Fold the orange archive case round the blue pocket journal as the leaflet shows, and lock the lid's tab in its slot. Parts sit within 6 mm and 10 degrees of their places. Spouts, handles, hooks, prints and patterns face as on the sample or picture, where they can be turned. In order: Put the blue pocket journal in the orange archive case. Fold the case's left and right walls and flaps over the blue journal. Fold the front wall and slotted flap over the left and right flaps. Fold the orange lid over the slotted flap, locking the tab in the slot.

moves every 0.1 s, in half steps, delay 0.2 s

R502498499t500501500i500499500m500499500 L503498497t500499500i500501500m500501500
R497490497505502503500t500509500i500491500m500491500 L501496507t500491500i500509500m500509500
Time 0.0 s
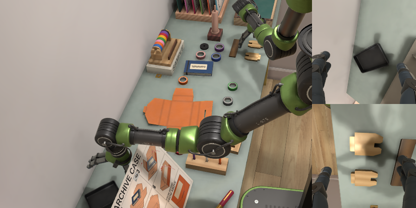C548 R586825629500600500402500519126t500425646i512574647m488574647e592762549 L420804446453588509586548483126t500575645i512426647m488426647e516741427

R492480496516508507500t500512500i500488500m500488500 L499492524t500488500i500512500m500512500
R482468494526514512500t500507500i500497500m500497500 L502490546t500489500i500511500m500511500
R471458490534518519500t500507502i500495501m500495501 L507488565t500489500i500511500m500511500
R455454483536520525500t500502500i500497500m500497500 L518486584t500489500i500511500m500511500
R443452475537522529500t500508501i500493501m500493501 L527484600t500489500i500511500m500511500
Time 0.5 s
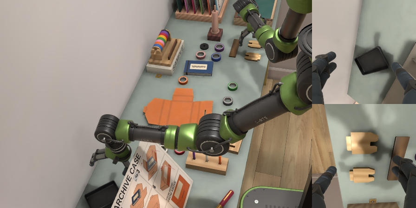C548 R584822629496600509403494523113t500435646i512565647m488565647e593763546 L420803451453588509586548483108t500563646i512438647m488438647e515740429

R428454464535524533500t500517501i500487501m500487501 L541484617t500498500i500502500m500502500
R415458451532526536500t500499499i500500499m500500499 L554484630t500489500i500508500m500508500
R405462439528528539500t500503500i500497500m500497500 L571484638504492499500t500499500i500501500m500501500
R397468427522530542500t500490498i500506498m500506498 L588482640510482497500t500489500i500509500m500509500
R397472417515530542500i500504499m500504499 L609482630518468493500t500500499i500500499m500500499
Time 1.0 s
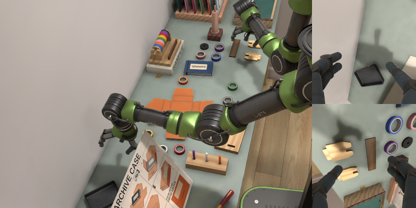C548 R570813623480592535412468534094t500445647i512556648m488556648e597766531 L426800473453588509586548483083t500550646i512450647m488450647e517740438

R397478408506530542500 L629482614524460491500t500501500
R401480403499530540500 L649484581529452488500i500498500m500498500
R404484401494530539500 L664484543531446487500
R407488395488530536500 L668486492533442486500
R412490391484528534500 L665488448535440486500
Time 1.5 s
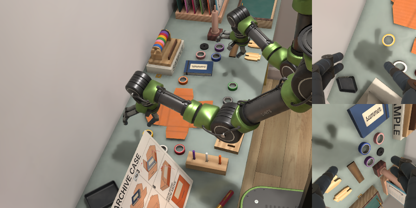C548 R549808607465581548433443548105t500438646i512560647m488560647e603766518 L450797497455589509589544511081t500549646i512451646m488451646e530747444

R416492387478528529500 L650492408537436485500
R419494385473528527500 L636496382537434485500
R423496382470528523500 L616500361537432485500
R427498378466528518500 L602504347537432485500
R433500376462526514500 L586508337537432485500
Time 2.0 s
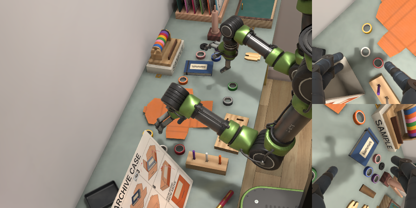C548 R531806585459578547458438567106t500438646i512561647m488561647e610765514 L480795484459590512578527557081t500550646i512451647m488451647e558763428

R437502375459526511500 L573510332537434485500
R442502374457526505500 L564514330535434486500
R446504373455526499500 L555516329534436487500
R450504372455526493500 L549522328529440488500
R455504374454526489500 L544526331527446488500
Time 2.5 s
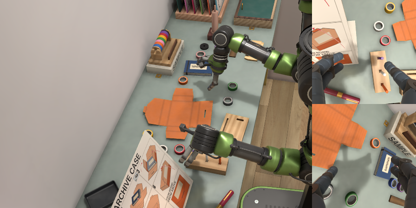C548 R518807560460585533478456587106t500438646i512561647m488561647e611765517 L497797452462591518545501590081t500550646i512451647m488451647e590765412

R462504383457524483500 L538528343524452491500
R468504394461520481500 L532528361519460492500
R477504413466516481500 L527524386513470494500
R484502430473512483500 L524522410509478495500
R490502454483508489500 L517516436505486496500
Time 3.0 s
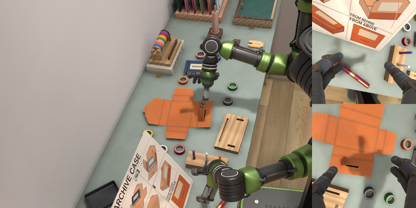C548 R510808536473595513491484598106t500438646i512561647m488561647e606766521 L505802420462590522511481598081t500550646i512451647m488451647e603762424

hold
R501500489
R503500497497500500500 L505500496500500500500
hold
hold
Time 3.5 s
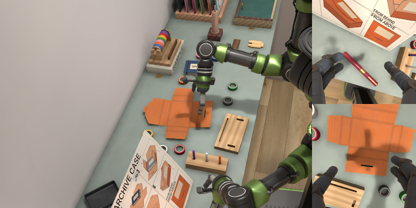C548 R508808528480598505495494600106t500438646i512561647m488561647e601766523 L507805410462590522502477597081t500550646i512451647m488451647e599763429

B500499499
B503492494
B508480484
L501498504 B514465474
B518453465
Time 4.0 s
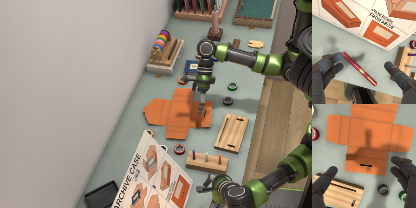C548 R509808530480598505496494600106t500438646i512561647m488561647e601766524 L506805412462590523504477597081t500550646i512451647m488451647e599763430

R498504515 B521445459
B522441455
B522440455
B520444458
B517453464
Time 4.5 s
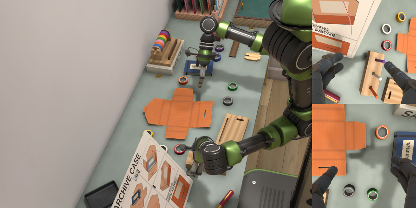C548 R514809572481598507510495599106t500438646i512561647m488561647e605766549 L496805456466590527517478596081t500550646i512451647m488451647e592763456

B514465472
B509477482
B504490492
hold
hold
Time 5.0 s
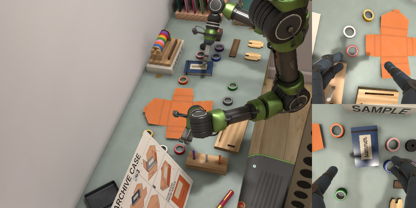C548 R523808602481598508520495598106t500438646i512561647m488561647e612766573 L493804489469590530527478594081t500550646i512451647m488451647e587763482

hold
hold
hold
hold
hold
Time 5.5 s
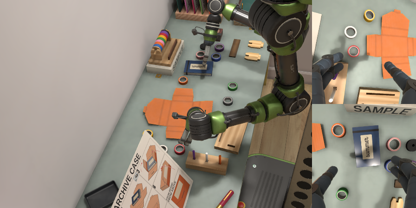C548 R523808600481598509520495598106t500438646i512561647m488561647e612766573 L493805487469590531527477594081t500550646i512451647m488451647e587763482

hold
hold
R490508503498500496500
R479520512496500492500t500504501i500497501m500497501
R469534519494500488500t500502500i500499500m500499500
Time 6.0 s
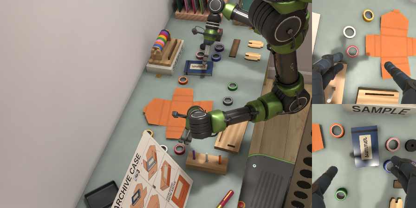C548 R523808601481598509520495598106t500438646i512561647m488561647e612766573 L493805487469590531527477594081t500550646i512451647m488451647e587763483

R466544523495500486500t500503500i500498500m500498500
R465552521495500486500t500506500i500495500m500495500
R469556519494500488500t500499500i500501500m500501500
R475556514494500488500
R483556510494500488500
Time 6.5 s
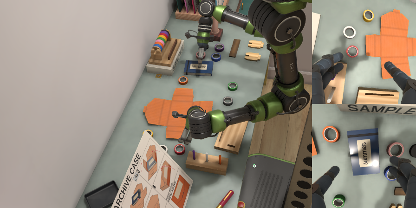C548 R517816605490599505520497598097t500443646i512557647m488557647e603766578 L493805488469590531527477594081t500550646i512451647m488451647e587763482

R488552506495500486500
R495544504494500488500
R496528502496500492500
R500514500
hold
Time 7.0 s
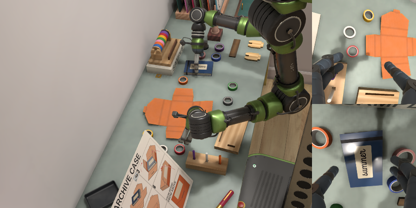C548 R513827607499600501519500598103t500440646i512560647m488560647e594764583 L493805487469590531527477594081t500550646i512451647m488451647e587763483

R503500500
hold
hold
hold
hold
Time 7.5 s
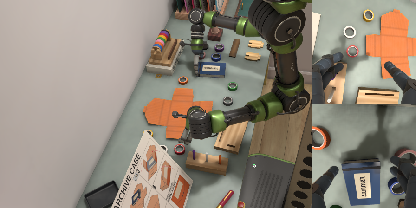C548 R513828607500600500519500598103t500440646i512560647m488560647e593764583 L493805487469590531527477594081t500550646i512451647m488451647e587763483

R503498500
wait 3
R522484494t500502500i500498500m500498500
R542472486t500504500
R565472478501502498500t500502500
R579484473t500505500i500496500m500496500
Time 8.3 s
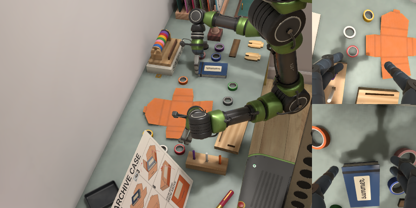C548 R514828607500600500519500598102t500440646i512559647m488559647e593764583 L493805487469590531527477594081t500550646i512451647m488451647e587763483

R579506473t500499500i500501500m500501500
R571522477i500500499m500500499
R548524485i500501500m500501500
R526516492
R510506497
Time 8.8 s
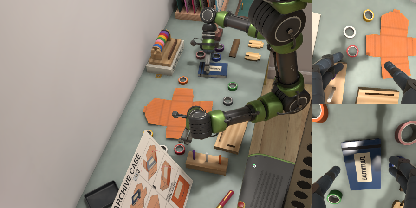C548 R528826602500600501520499598098t500443646i512557647m488557647e606766576 L493805487469590531527477594081t500550646i512451647m488451647e587763483

hold
hold
hold
R503516500t500504500i500496500m500496500
R503532500500502500500
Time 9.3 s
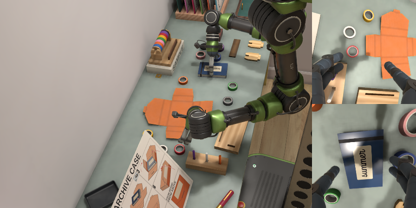C548 R531828601500600500520499598099t500442646i512558647m488558647e608766575 L493805487469590531527477594081t500550646i512451647m488451647e587763482

R503538500i500496500m500496500
R500530500t500504500i500496500m500496500
Ri500496500m500496500
Rt500504500i500496500m500496500
Rt500499500i500496500m500496500
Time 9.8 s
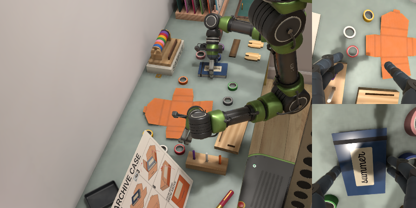C548 R531833601501600500521499598089t500446646i512553647m488553647e608766575 L493805487469590531527477594081t500550646i512451647m488451647e587763482

R503500500i500495500m500495500
hold
Rt500500499i500499500m500499500
Rt500509500i500495500m500495500
Rt500518500i500490500m500490500
Rt500523499i500485499m500485499
Rt500520499
Rt500522499i500482499m500482499
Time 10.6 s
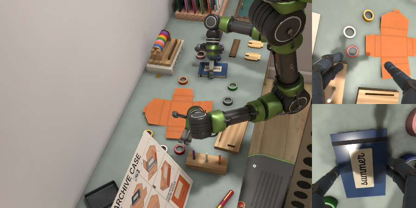C548 R531834602501600500521499598083t500448645i512548647m488548647e608766575 L493805487469590531527477594081t500550646i512451647m488451647e587763482

hold
R501494498
R501484498
R501474496
R497466493
R495460489502498501500
R492456487500496503500
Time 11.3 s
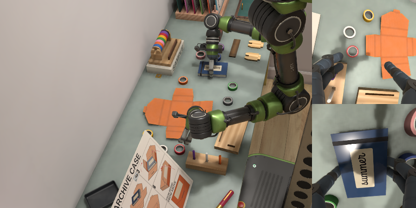C548 R531832601501600500521499598081t500449645i512548647m488548647e608766575 L493805487469590531527477594081t500550646i512451647m488451647e587763482

R491456481507484510500
R489456477515468521500
R488456469524450532500
R485454462531436539500
R482456457534426545500
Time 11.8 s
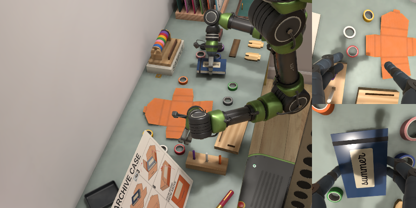C548 R529824599496600504514497599081t500449645i512548647m488548647e610766574 L493805488469590531527477594081t500550646i512451647m488451647e587763482

R478458452538418547500
R474462447539410548500
R469464443539402548500
R464468440542394548500
R461472438542388548500
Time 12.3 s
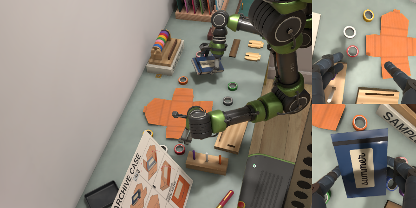C548 R524816591461591516469471591081t500449645i512548647m488548647e621765570 L493805487469590531527477594081t500550646i512451647m488451647e587763482

R459478434545382547500
R455482428547378544500
R454488427550374541500
R449492427551370539500
R448498428553366536500
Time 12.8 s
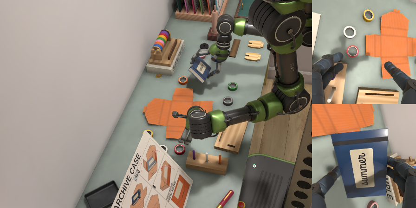C548 R514810578428569495434434535081t500449645i512548647m488548647e627765571 L493805487469590531527477594081t500550646i512451647m488451647e587763482

R447502427555364533500
R448508428558364529500
R448510428560364526500
R450516432561366522500
R452518433562368520500
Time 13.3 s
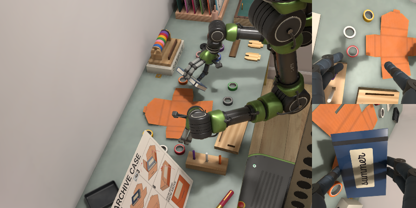C548 R504810562437562453460422452081t500449645i512547647m488548647e618766573 L493805487469590531527477594081t500550646i512451647m488451647e587763482

R454522437563372518500
R457524440566376518500
R464528444567382516500
R467530449566388515500
R472532453564394514500
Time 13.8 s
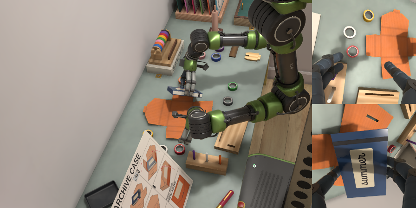C548 R494815548478580443535452419081t500449645i512547647m488548647e599765573 L493805487469590531527477594081t500550646i512451647m488451647e587763482

R478532459562400513500
R483532466561408512500
R485532472558418512500
R489532477547434509500
R492532484530458507500
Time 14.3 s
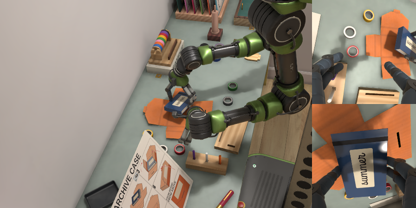C548 R489822540501598478588488454081t500449645i512547647m488548647e587763567 L493805487469590531527477594081t500550646i512451647m488451647e587763482

R497530490515478503500
R501528496
R501520498
R501512498
hold
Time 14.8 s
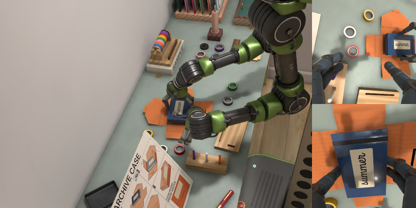C548 R487829537501600500598499482081t500449645i512548647m488548647e584762564 L493805487469590531527477594081t500550646i512451647m488451647e587763483

hold
hold
R506504502
R509512501500502500500
R509516501
R504516501
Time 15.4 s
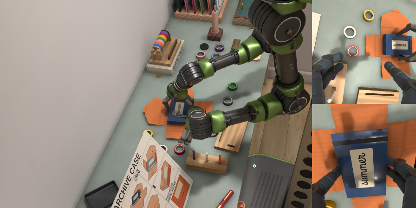C548 R487831537500600500598500482081t500449645i512548647m488548647e584762564 L493805487469590531527477594081t500550646i512451647m488451647e587763483

hold
hold
hold
hold
Rt500511500i500491500m500491500
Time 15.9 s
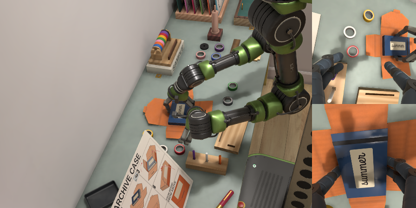C548 R487834537501600500598499481082t500449645i512548647m488548647e584762564 L493805487469590531527477594081t500550646i512451647m488451647e587763482

Rt500501500i500500501m500500501
Rt500498500i500502500m500502500
Rt500497500i500503500m500503500
R504500501t500496500i500503500m500503500
Rt500495500i500506500m500505500
Rt500497500m500505500
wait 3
R502494501
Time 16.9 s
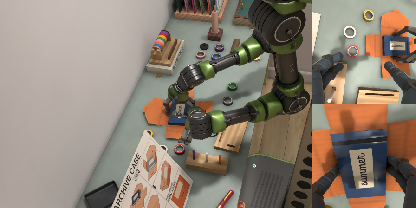C548 R488834537501600500598499481095t500443645i512555647m488555647e584762564 L493805487469590531527477594081t500550646i512451647m488451647e587763482

R502486501
R502478501
R503470500
R503466502487514498500 L498500506
R502462504465536494500 L491504513500500497500
R503462512440564491500 L484508523499502492500
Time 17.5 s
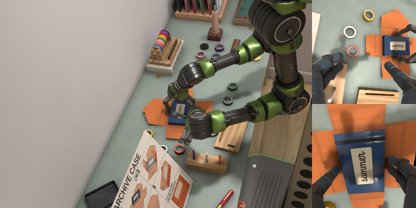C548 R488830537501600500598499481095t500443645i512556647m488555647e584762564 L493805487469590531527477594081t500550646i512451647m488451647e587763482

R506462516422584485500 L478512531498502489500
R506466519418590483500 L477512532497502490500
R507470517427582485500 L480512528499502492500
R508476516439572486500 L484510523499502494500
R509478514446566486500 L486508519499502494500
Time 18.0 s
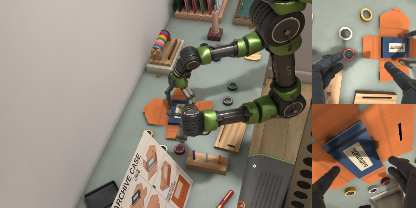C548 R488823538498590457579475443095t500443645i512556647m488555647e587763569 L489807492474592530526477594081t500550646i512451647m488451647e583764479

R511482515447564484500 L487508518499500494500
R512482518448564483500 L486510519497502493500
R513486519447566481500 L486512519499500492500
R513484519448568480500 L485512521499502492500
R514488518448570480500 L484510518
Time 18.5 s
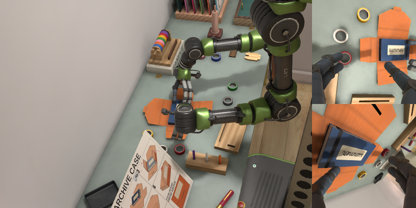C548 R489819541480569431543443430095t500443645i512556647m488555647e594765572 L486809496479593529526477594081t500550646i512451647m488451647e579765477

R513490519448570477500 L487512518499502494500
R516494519449570475500 L487512518499502494500
R515494521447572474500 L487512518499502492500
R516494522448572473500 L487512518499502492500
R516496522447572471500 L486512517
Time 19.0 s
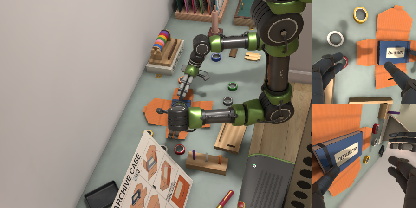C548 R491816544453548426500416446095t500443645i512556647m488555647e603766574 L482812500484594529526476594081t500550646i512451647m488451647e573766475

R516496522448570470500 L488514516497500493500
R516498522449570468500 L488514516497500493500
R516498522449568465500 L489514515499502492500
R515502521449568465500 L491516513499502492500
R515504521450566464500 L491516513
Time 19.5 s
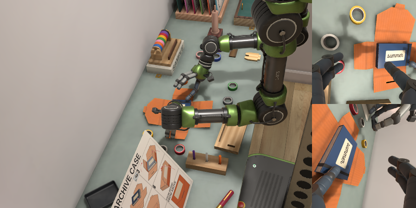C548 R493815549427536442464408488095t500443645i512556647m488555647e612766574 L479815503489596527525476594081t500550646i512451647m488451647e568766474

R513506519450566464500 L491516513497502493500
R515508521451562462500 L492516511497502493500
R513510519451560462500 L490514510497502493500
R512510521452558461500 L493514510500500493500
R510512520452556461500 L493514510500500493500
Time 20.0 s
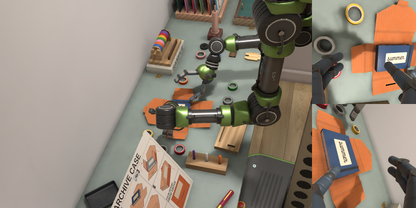C548 R495816554415540466448424540095t500443645i512556647m488555647e618766573 L477818506495596526526476594081t500550646i512451647m488451647e563766474

R512516521445562453500 L493518510499500492500
R511520525434572445500 L492522511497502490500
R513526527424578435500 L492528511497502490500
R511528525421576431500 L492530511497502490500
R509530521428564436500 L494530508499502492500
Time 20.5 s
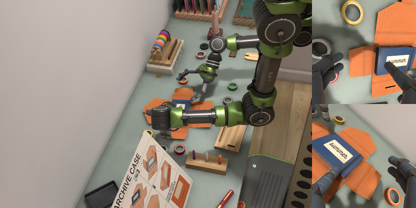C548 R497820559420558484458465584095t500443645i512556647m488555647e619766573 L476822508501597525525475594081t500550646i512451647m488451647e558766474

R506530516441550448500 L496528505497502493500
R505530514460532466500 L498524503499502494500
R504528508478518482500 L502522501
R505526504 L502520501
R504524498 L503520502
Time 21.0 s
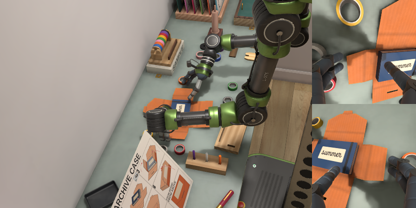C548 R499827563440578482491516598095t500443645i512556647m488555647e614766573 L474829509506597524524475594081t500550646i512451647m488451647e552765475

R502520497 L502518504
R501512498500500500500
R501506498
hold
hold
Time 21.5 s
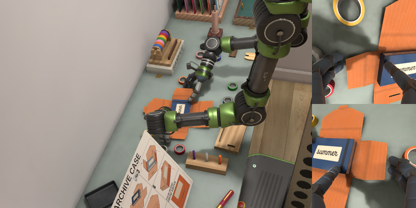C548 R499830562441578481493518598095t500443645i512556647m488555647e612766573 L474832510506597524524475594081t500550646i512452647m488452647e551765475

R500502493 L504502508i500499500m500499500
R499498487 L505498514
R499496484 L506496516
R499492484m500498500 L505492514
R499480487 L505480511
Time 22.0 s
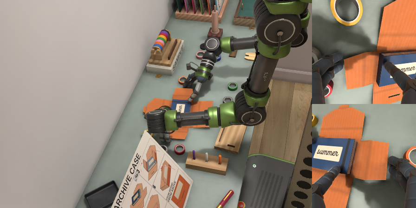C548 R499830561441579482493518598096t500443645i512556647m488557646e612766573 L474832511506597523525476594082t500550646i512450646m488451647e551765475

R501468486 L506466512
R499454477m500496500 L508452520m500502500
R499446467 L509446531
R494442454m500495501 L512444545m500503500
R491446444 L512446558
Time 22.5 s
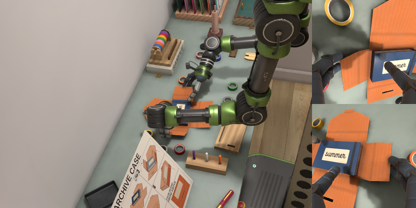C548 R498825558441579481493518598096t500443645i512556647m488557646e613766573 L475826514506597524525475594083t500550646i512450647m488449646e552766475

R489460433 L515460568m500503500
R487476426 L516476573
R488496427 L515496572
R489508433 L514508567
R493516445m500501500 L511516553m500500501
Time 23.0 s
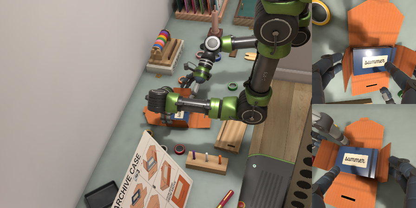C548 R496817546441579482493518598095t500443645i512556647m488554647e614766574 L477818526507597524525476594082t500550646i512450647m488451646e554766476

R495518459 L511518540m500499500
R497518473500500500500 L507520527496500502500
R498518482503500500500m500501500 L506522522489500505500
R499518487504502501500 L506524516481500506500i500501500
R500518490506504499500 L505526514475500507500
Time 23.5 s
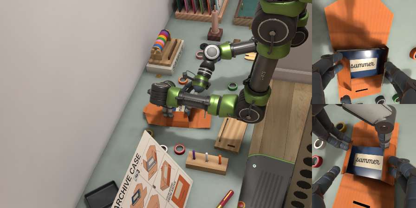C548 R494820537441579482493518598095t500443645i512556647m488555647e611766574 L479821536506597523525477594082t500550646i512450646m488451646e553765478

R497518493507506500500 L503528512469500509500
R498514496507506500500 L505528511466500510500
R500510497 L504520508473500507500
hold
R501502498500502500500
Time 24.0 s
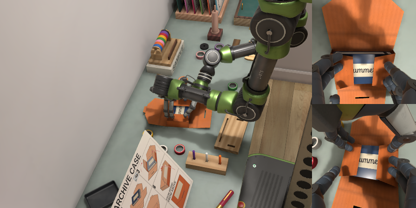C548 R493823535441580487496513599095t500443645i512556647m488555647e610766574 L480827538501600503525497597082t500550646i512451646m488451646e552765480

Lt500501499
hold
hold
Lt500501500
hold
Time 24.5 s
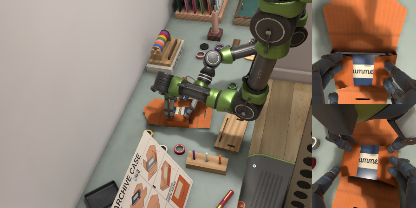C548 R493824535441580489497512599095t500443645i512556647m488556647e610766574 L480827538500600499525501597082t500550645i512451646m488451646e551765481

R506494502503502500500t500501500i500501500 Lm500500501
R519482508514508498500t500506500i500497500m500496500
R540468516524514498500t500514501i500490501m500490501 L503500500503500500500
R573464533530518497500t500522499i500483500m500483500 Lt500501501
R603468549532520496500t500499500i500501500m500500499
R631482565534522497500t500491499i500504499m500505499
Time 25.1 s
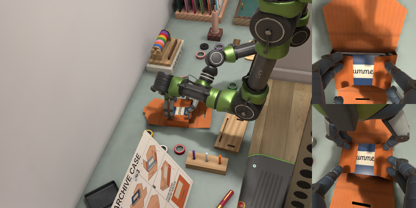C548 R497821537442581497502505600082t500452646i512551647m488550647e612766574 L480827538500600500526500597082t500550645i512451646m488451647e551765481

R642496570535522496500 Lt500501500
R639512571535522496500t500494500m500504500
R622526560535522496500
R592538547535522496500 Lm500501499
R561544529530518497500
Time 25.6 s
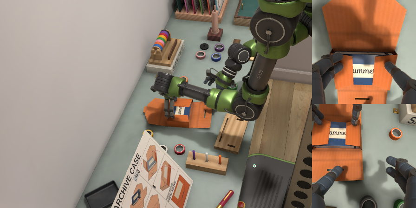C548 R522820550446580525516481597088t500447645i512552647m488552646e634763582 L480827538500600500525500597083t500551646i512451646m488451647e551765480

R529546514520512500500
R511544505510506500500 L501502498
R499534502 L501506498
R494522501 L501508498m500499500
R489512502
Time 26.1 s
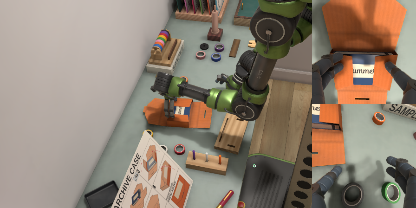C548 R532828555450575542525466591088t500447646i512552647m488552647e638761589 L480827538500600500525500597082t500551646i512451646m488452646e551765480

R486504502 Lt500499500
R486498502
R485490504
R485476504
R480460503 Lm500499501
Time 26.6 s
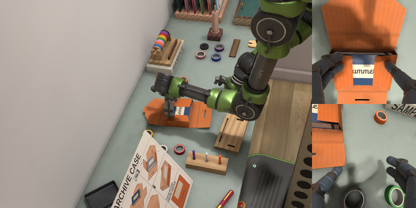C548 R530830556450576542525466591088t500447646i512552647m488552647e636761588 L480828538500600501525499597082t500550645i512451646m488451646e551765480

R475446504
R461438506t500500499 Li500500501
R446434510
R432438512
R421450514500500503500
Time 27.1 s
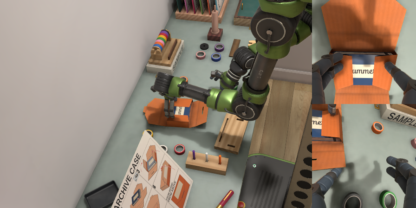C548 R525821557450576542525466591088t500447645i512552647m488552647e635762586 L480828538500600500525500597082t500550645i512451647m488451647e551765481

R418466515502500504500 Li500500499
R419486516503500507500
R428502515503502510500t500499501
R442514512503502512500
R457522508502500514500
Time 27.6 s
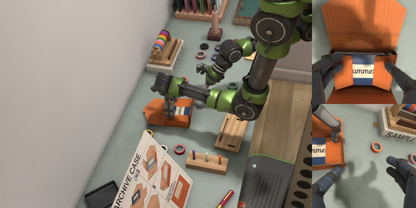C548 R510813560448574543526466590088t500447645i512552647m488552647e626765579 L480828538500600500525500597082t500550645i512451646m488451647e551765481

R469526505502500514500 Lt500500501
R478528504501500513500
R486526502502500511500
R490524503
R494518501 Lm500498500
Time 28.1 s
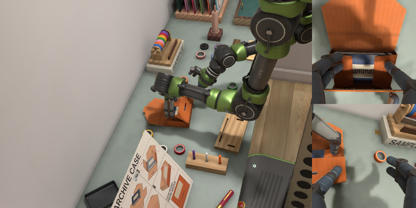C548 R501818561442569544529467590088t500447646i512552647m488552647e621765577 L480827538500600501525499597082t500550646i512451646m488451647e551765481

R497514500
hold
Rt500500499
hold
R500500500
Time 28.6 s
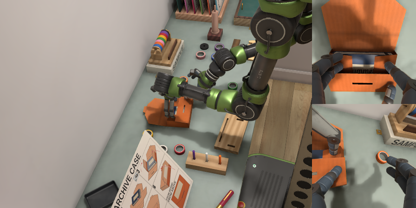C548 R500821562441567544529467590088t500447646i512552647m488552647e621766577 L480827538500600501525499597082t500550646i512451646m488451647e551765481

hold
Lt500503500i500497501m500495500
R500502500 Lt500504500m500494500
R500504500t500500501 Lt500505499m500493499
R500506500 L501504496503502500500t500505499
R500508500 L502500494507502497500i500499500m500494500
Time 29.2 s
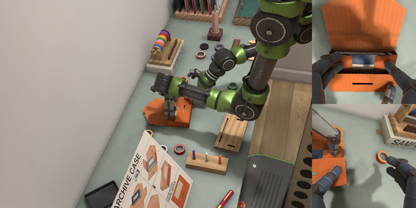C548 R500821562441567544530467590088t500447645i512552647m488552647e620766577 L480827538500600501525499597084t500551646i512449647m488450647e551765481

L500498493512500497500t500503500m500495500
Rt500501500 L500496490515500496500
L500494490t500499500
L500492493
L502486497502500501500t500498500
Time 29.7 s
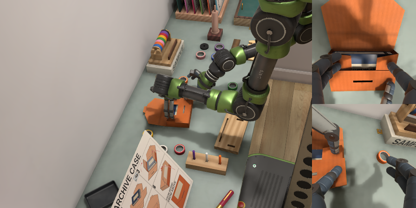C548 R500822562441567544530468590088t500447646i512552647m488552647e620766577 L480827538501600505525495597091t500556645i512448647m488447646e551765480

L503482500496500502500m500498500
L502482501m500499500
Rt500499500 Lt500499500m500502500
Lm500503500
Lm500504500
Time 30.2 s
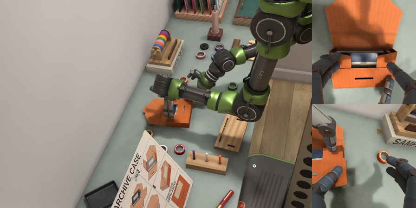C548 R500822561441568544529468590087t500448646i512552647m488552647e620766577 L480824537501600506526494596091t500554645i512448647m488444646e552765479

Rt500499500
hold
L503500500
hold
L506500499
Rt500498500
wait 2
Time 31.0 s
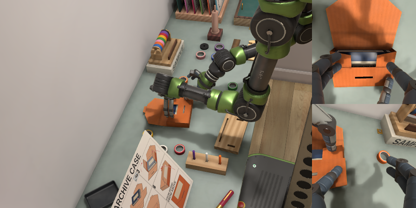C548 R500822562441567544530468590088t500447645i512552647m488552647e620766577 L480824537501600505526495597089t500554645i512448647m488448646e552765479

hold
L496486502494486501500t500492500i500506500m500507500
L489474505487472501500t500487500i500511500m500512500
L471466506480458503500t500487500i500511500m500512500
L451466509476450502500t500487500i500512500m500512500
L422476513474442501500t500488500i500512500m500512500
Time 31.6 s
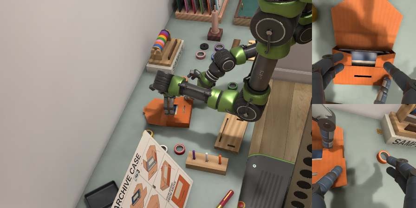C548 R500822562441567544530468590088t500447646i512552647m488552647e620766577 L479822537501600501517498598073t500545645i512454647m488455646e552765480

L401488517473438500500t500489500i500512500m500512500
L387504517472436497500t500495500i500505500m500505500
Rt500498500 L384516517472436495500t500496500i500505500m500505500
L396526514473436493500m500502500
L415532512476440492500t500493499i500506499m500505499
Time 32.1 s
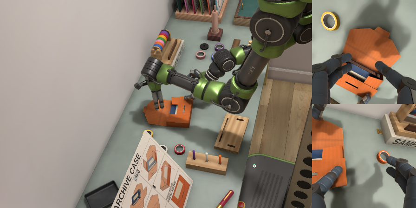C548 R500822562441567544530468590088t500447646i512552647m488552647e620766577 L462819540505599484477517596045t500531645i512468647m488469647e540762487

L441534510479446492500t500498500i500502500m500501500
L464532506483454493500t500501500i500501500m500501500
L483522503489468495500
hold
hold
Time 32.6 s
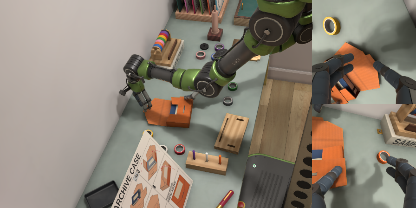C548 R500822562441567544529468590088t500447646i512552647m488552647e621766577 L447826542520594473445534576039t500528645i512472647m488472646e520752500

hold
L501498498
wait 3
L498498499
hold
hold
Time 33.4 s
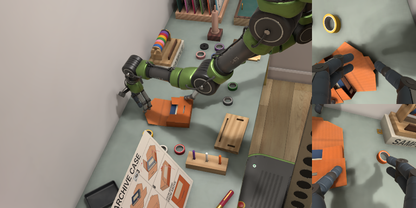C548 R500822562441567544530468590088t500447646i512552647m488552647e620766577 L447826542522594472441535573040t500529645i512472647m488472646e518750501

hold
hold
L504514498
L505528496500498500500
L507534493
L509528494502498501500
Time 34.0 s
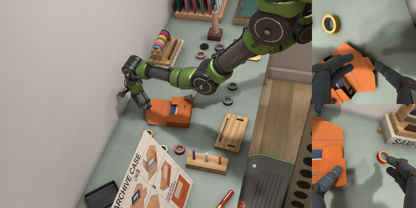C548 R500822562441567544530468590088t500447646i512552647m488552647e620766577 L446827542522594472441535573040t500529645i512472647m488472646e517750501

L511516495
L514506498
Rt500498499 L515494496500500500500
L517488497
L516492494511500508500
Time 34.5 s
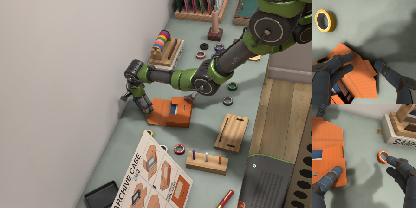C548 R500822562441567544530468590088t500447646i512552647m488552647e621766577 L448832541522594473440535572040t500529645i512472647m488472646e518750501

L517500493523500519500
Rt500498500 L517512490535500527500
L515516489537500531500
L511516491533500526500t500499500
Rt500498501 L510512493525500520500t500499500i500501500
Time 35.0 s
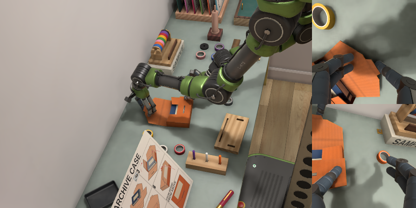C548 R500822562441567544530468590088t500447645i512552647m488552647e620766577 L451832540512598485438519576041t500530645i512472647m488472646e527757495

L508504496525500520500t500496499i500503499m500503499
L511500495525500520500t500494499i500504499m500504499
L514496495523500519500
L517494493518500513500m500502500
L519496494506500505500t500498500
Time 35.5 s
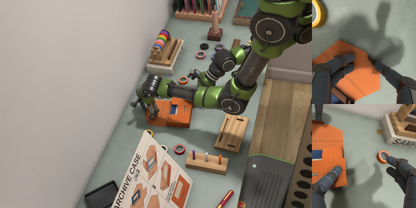C548 R500822561441567544529468590088t500447646i512552647m488552647e620766577 L452834539497600504437495577036t500528645i512474646m488475646e540762486

L518500496497500498500i500500501
L514504501485500487500m500500501
L508504503477500481500t500503501i500496501m500496501
L503504502480500483500
Rt500499499 L502502501
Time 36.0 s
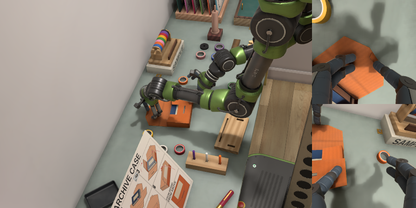C548 R500822561441567544530468590088t500447646i512552647m488552647e620766577 L455833539496600505437494577034t500526645i512476646m488476646e545764483

L498494499502500501500t500503500
L493488500508500506500t500503500
L482482502500500500500t500503500
L474480506485500489500t500501500
L467484511465500473500t500499500
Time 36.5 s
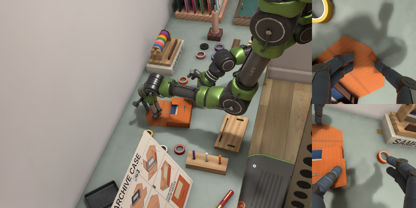C548 R500822562441567544530468590088t500447645i512552647m488552647e620766577 L455833539500600500437500577040t500530645i512473646m488472647e541763486

L471492513455500463500
R502502501 L479494512461500469500
Rt500499501
hold
hold
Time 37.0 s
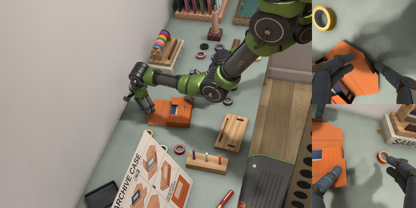C548 R500822562441567544530468590088t500447645i512552647m488552647e620766577 L449831541518596479439528574040t500530645i512473646m488472647e525755496

hold
hold
Rt500499500
L503502500497500498500
L507506497490498490500
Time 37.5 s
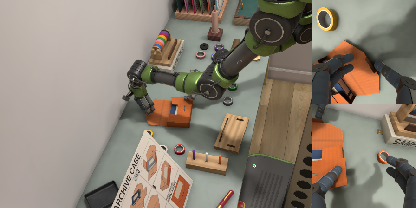C548 R500822561440567544530468590088t500447646i512552647m488552647e620766577 L449831540519595477440530574040t500530645i512473646m488472647e522753498

L510508497488498489500
Rt500499499 L512506497
L512498497495502496500
R503504500 L510490497498508499500
L508478496498514499500
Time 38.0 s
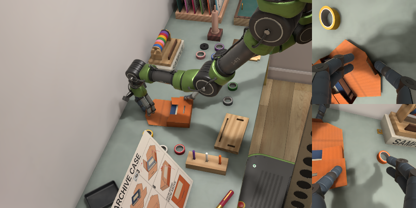C548 R500822562440567544530468590088t500447646i512552647m488552647e620766577 L451832540524593472441537571040t500530645i512473646m488472647e519751500

L509466494500518500500t500499500
L515450493500518500500
L523438492500518500500
L536428491500518500500t500498500
L550424489498520499500
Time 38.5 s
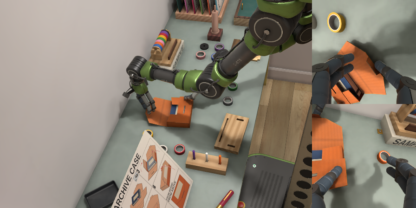C548 R500822561440567544530468590088t500447645i512552647m488552647e620766577 L452826539521593469448537577041t500530646i512473646m488472647e522753499

Rt500499501 L567428486500520500500
L583434481504520501500
Rt500498501 L598448477508518503500
L608466474512518504500
Rt500498500 L609486475515516506500
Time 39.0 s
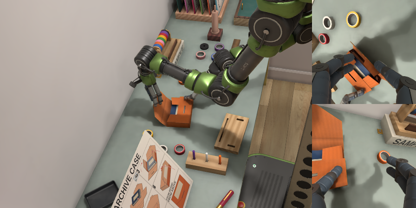C548 R500822561440567544530468590088t500447646i512552647m488552647e620766577 L463812537516593468458536584039t500529646i512473646m488472647e533759494

L604508476520510507500
L588524480521504508500
L573538481523500506500
L558544485521500508500
Rt500498499 L545546488520500507500
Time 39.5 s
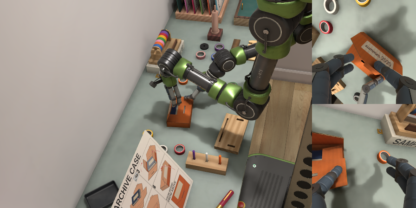C548 R500822561440567544530468590088t500447646i512552647m488552647e620766577 L483811532508597478464523590039t500529646i512473646m488472647e553765481

L534542490515500506500t500500499
R502502501 L523536492
R504500501t500497500 L515528496
R507500500 L508516499502500501500
hold
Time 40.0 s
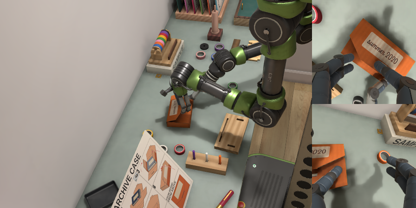C548 R500822561440567544530468590088t500447645i512552647m488552647e620766577 L491820531505599490463511592039t500529645i512473646m488472647e566766472

R510502500 Lt500500501
R510502497
R508502499t500499500
hold
Lt500501500
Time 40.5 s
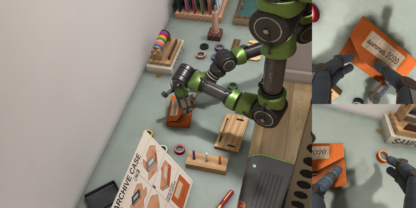C548 R501822561440567544530468590089t500446645i512552647m488552647e621765577 L491821531504599490463511592039t500528645i512473646m488472647e567766472

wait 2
L503504500
L503508500
R503502500 L503512500500498500500
R500502500t500499500 L504514498
L504514498t500501500
R497502500 L504512498
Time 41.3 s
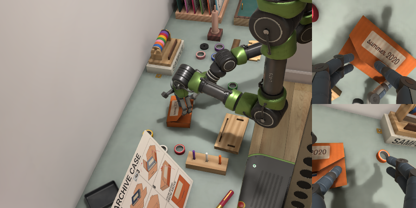C548 R501822561440567544530468590088t500446646i512552647m488552647e621765577 L491822531504599490463511592039t500529645i512473646m488472647e567766471

L503512500
L503512500
L503510500
Lt500501501
L501498498
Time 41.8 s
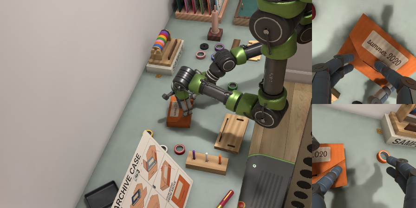C548 R500822561441567544530468590088t500447646i512552647m488552647e621766577 L492825531504599490462511592039t500529645i512473646m488472647e567766471

R502500501 L501490498
R502494501 L501484498
R502490501 L498478499
R503488500
Rt500501500 L500488500t500499499
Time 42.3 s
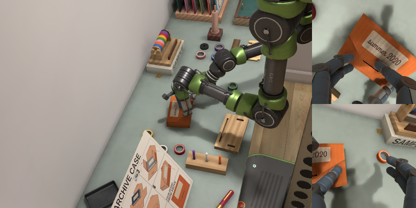C548 R500822561441568544529468590088t500447646i512552647m488552647e621766577 L492824531504599490462511592040t500530646i512473646m488472647e567766471

hold
hold
hold
R502484501t500496500i500505500m500504500 L501484498t500505500i500495500m500496500
R503468502t500489500i500511500m500511500 L502468497t500513500i500487500m500487500
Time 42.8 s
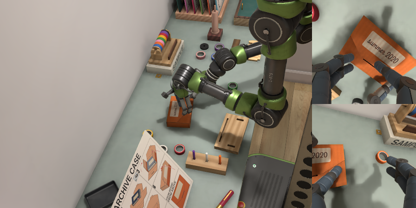C548 R501820561441567544529467590088t500447646i512552647m488552647e621766577 L491822531504599490462511592039t500529645i512473646m488472647e567766471

R506450505 L505450494t500521500i500479500m500479500
R513440507 L509440487t500521500i500478500m500478500
R519434514 L514434481i500485500m500485500
R526430519 L518430471
R535430527 L524430463
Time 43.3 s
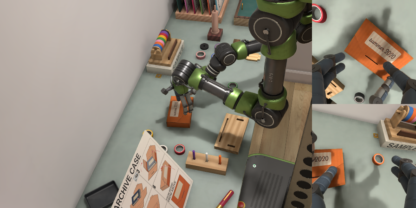C548 R501813562441567544529467590109t500436646i512562647m488563647e622765577 L492814529504599490462511592081t500550645i512452647m488452647e567766471

R541430532 L527432455
R546436538 L532436449
R550442541 L534442446
R550450541 L533450445
R546460536 L531460451
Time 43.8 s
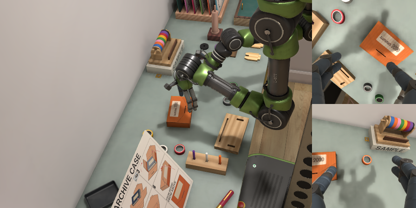C548 R509799568441568544529467590110t500436646i512562647m488563647e630764578 L496801521504599490462510592089t500554645i512448647m488447647e572766469

R531474525 L520474465
R518486513 L511486481
hold
hold
hold
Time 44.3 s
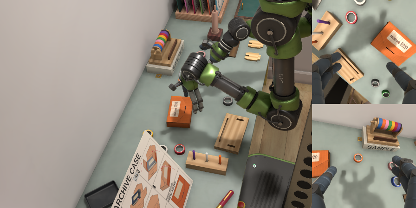C548 R516793574441567544529467590110t500436646i512562647m488563647e638762578 L501794514504599490462511592089t500554645i512448647m488447647e578765467

hold
hold
hold
hold
hold
hold
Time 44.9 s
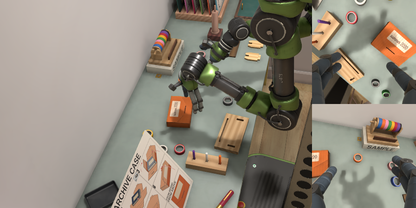C548 R515793574441567544530467590110t500436646i512562647m488563647e638762578 L501794514504599490462511592089t500554645i512448647m488447647e578765467

hold
hold
hold
hold
hold
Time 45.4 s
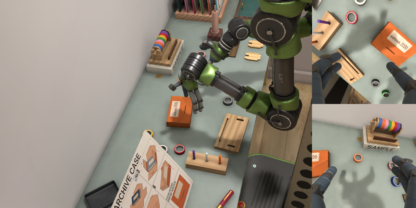C548 R515793574441567544530467590110t500436646i512562647m488563647e638762578 L501794514504599490462511592089t500554645i512448647m488447647e578765467

hold
hold
hold
hold
hold
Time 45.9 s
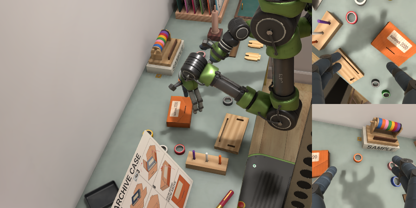C548 R515793574441567544530467590110t500436646i512562647m488563647e638762578 L501794514504599490462511592089t500554645i512448647m488447647e578765467

done
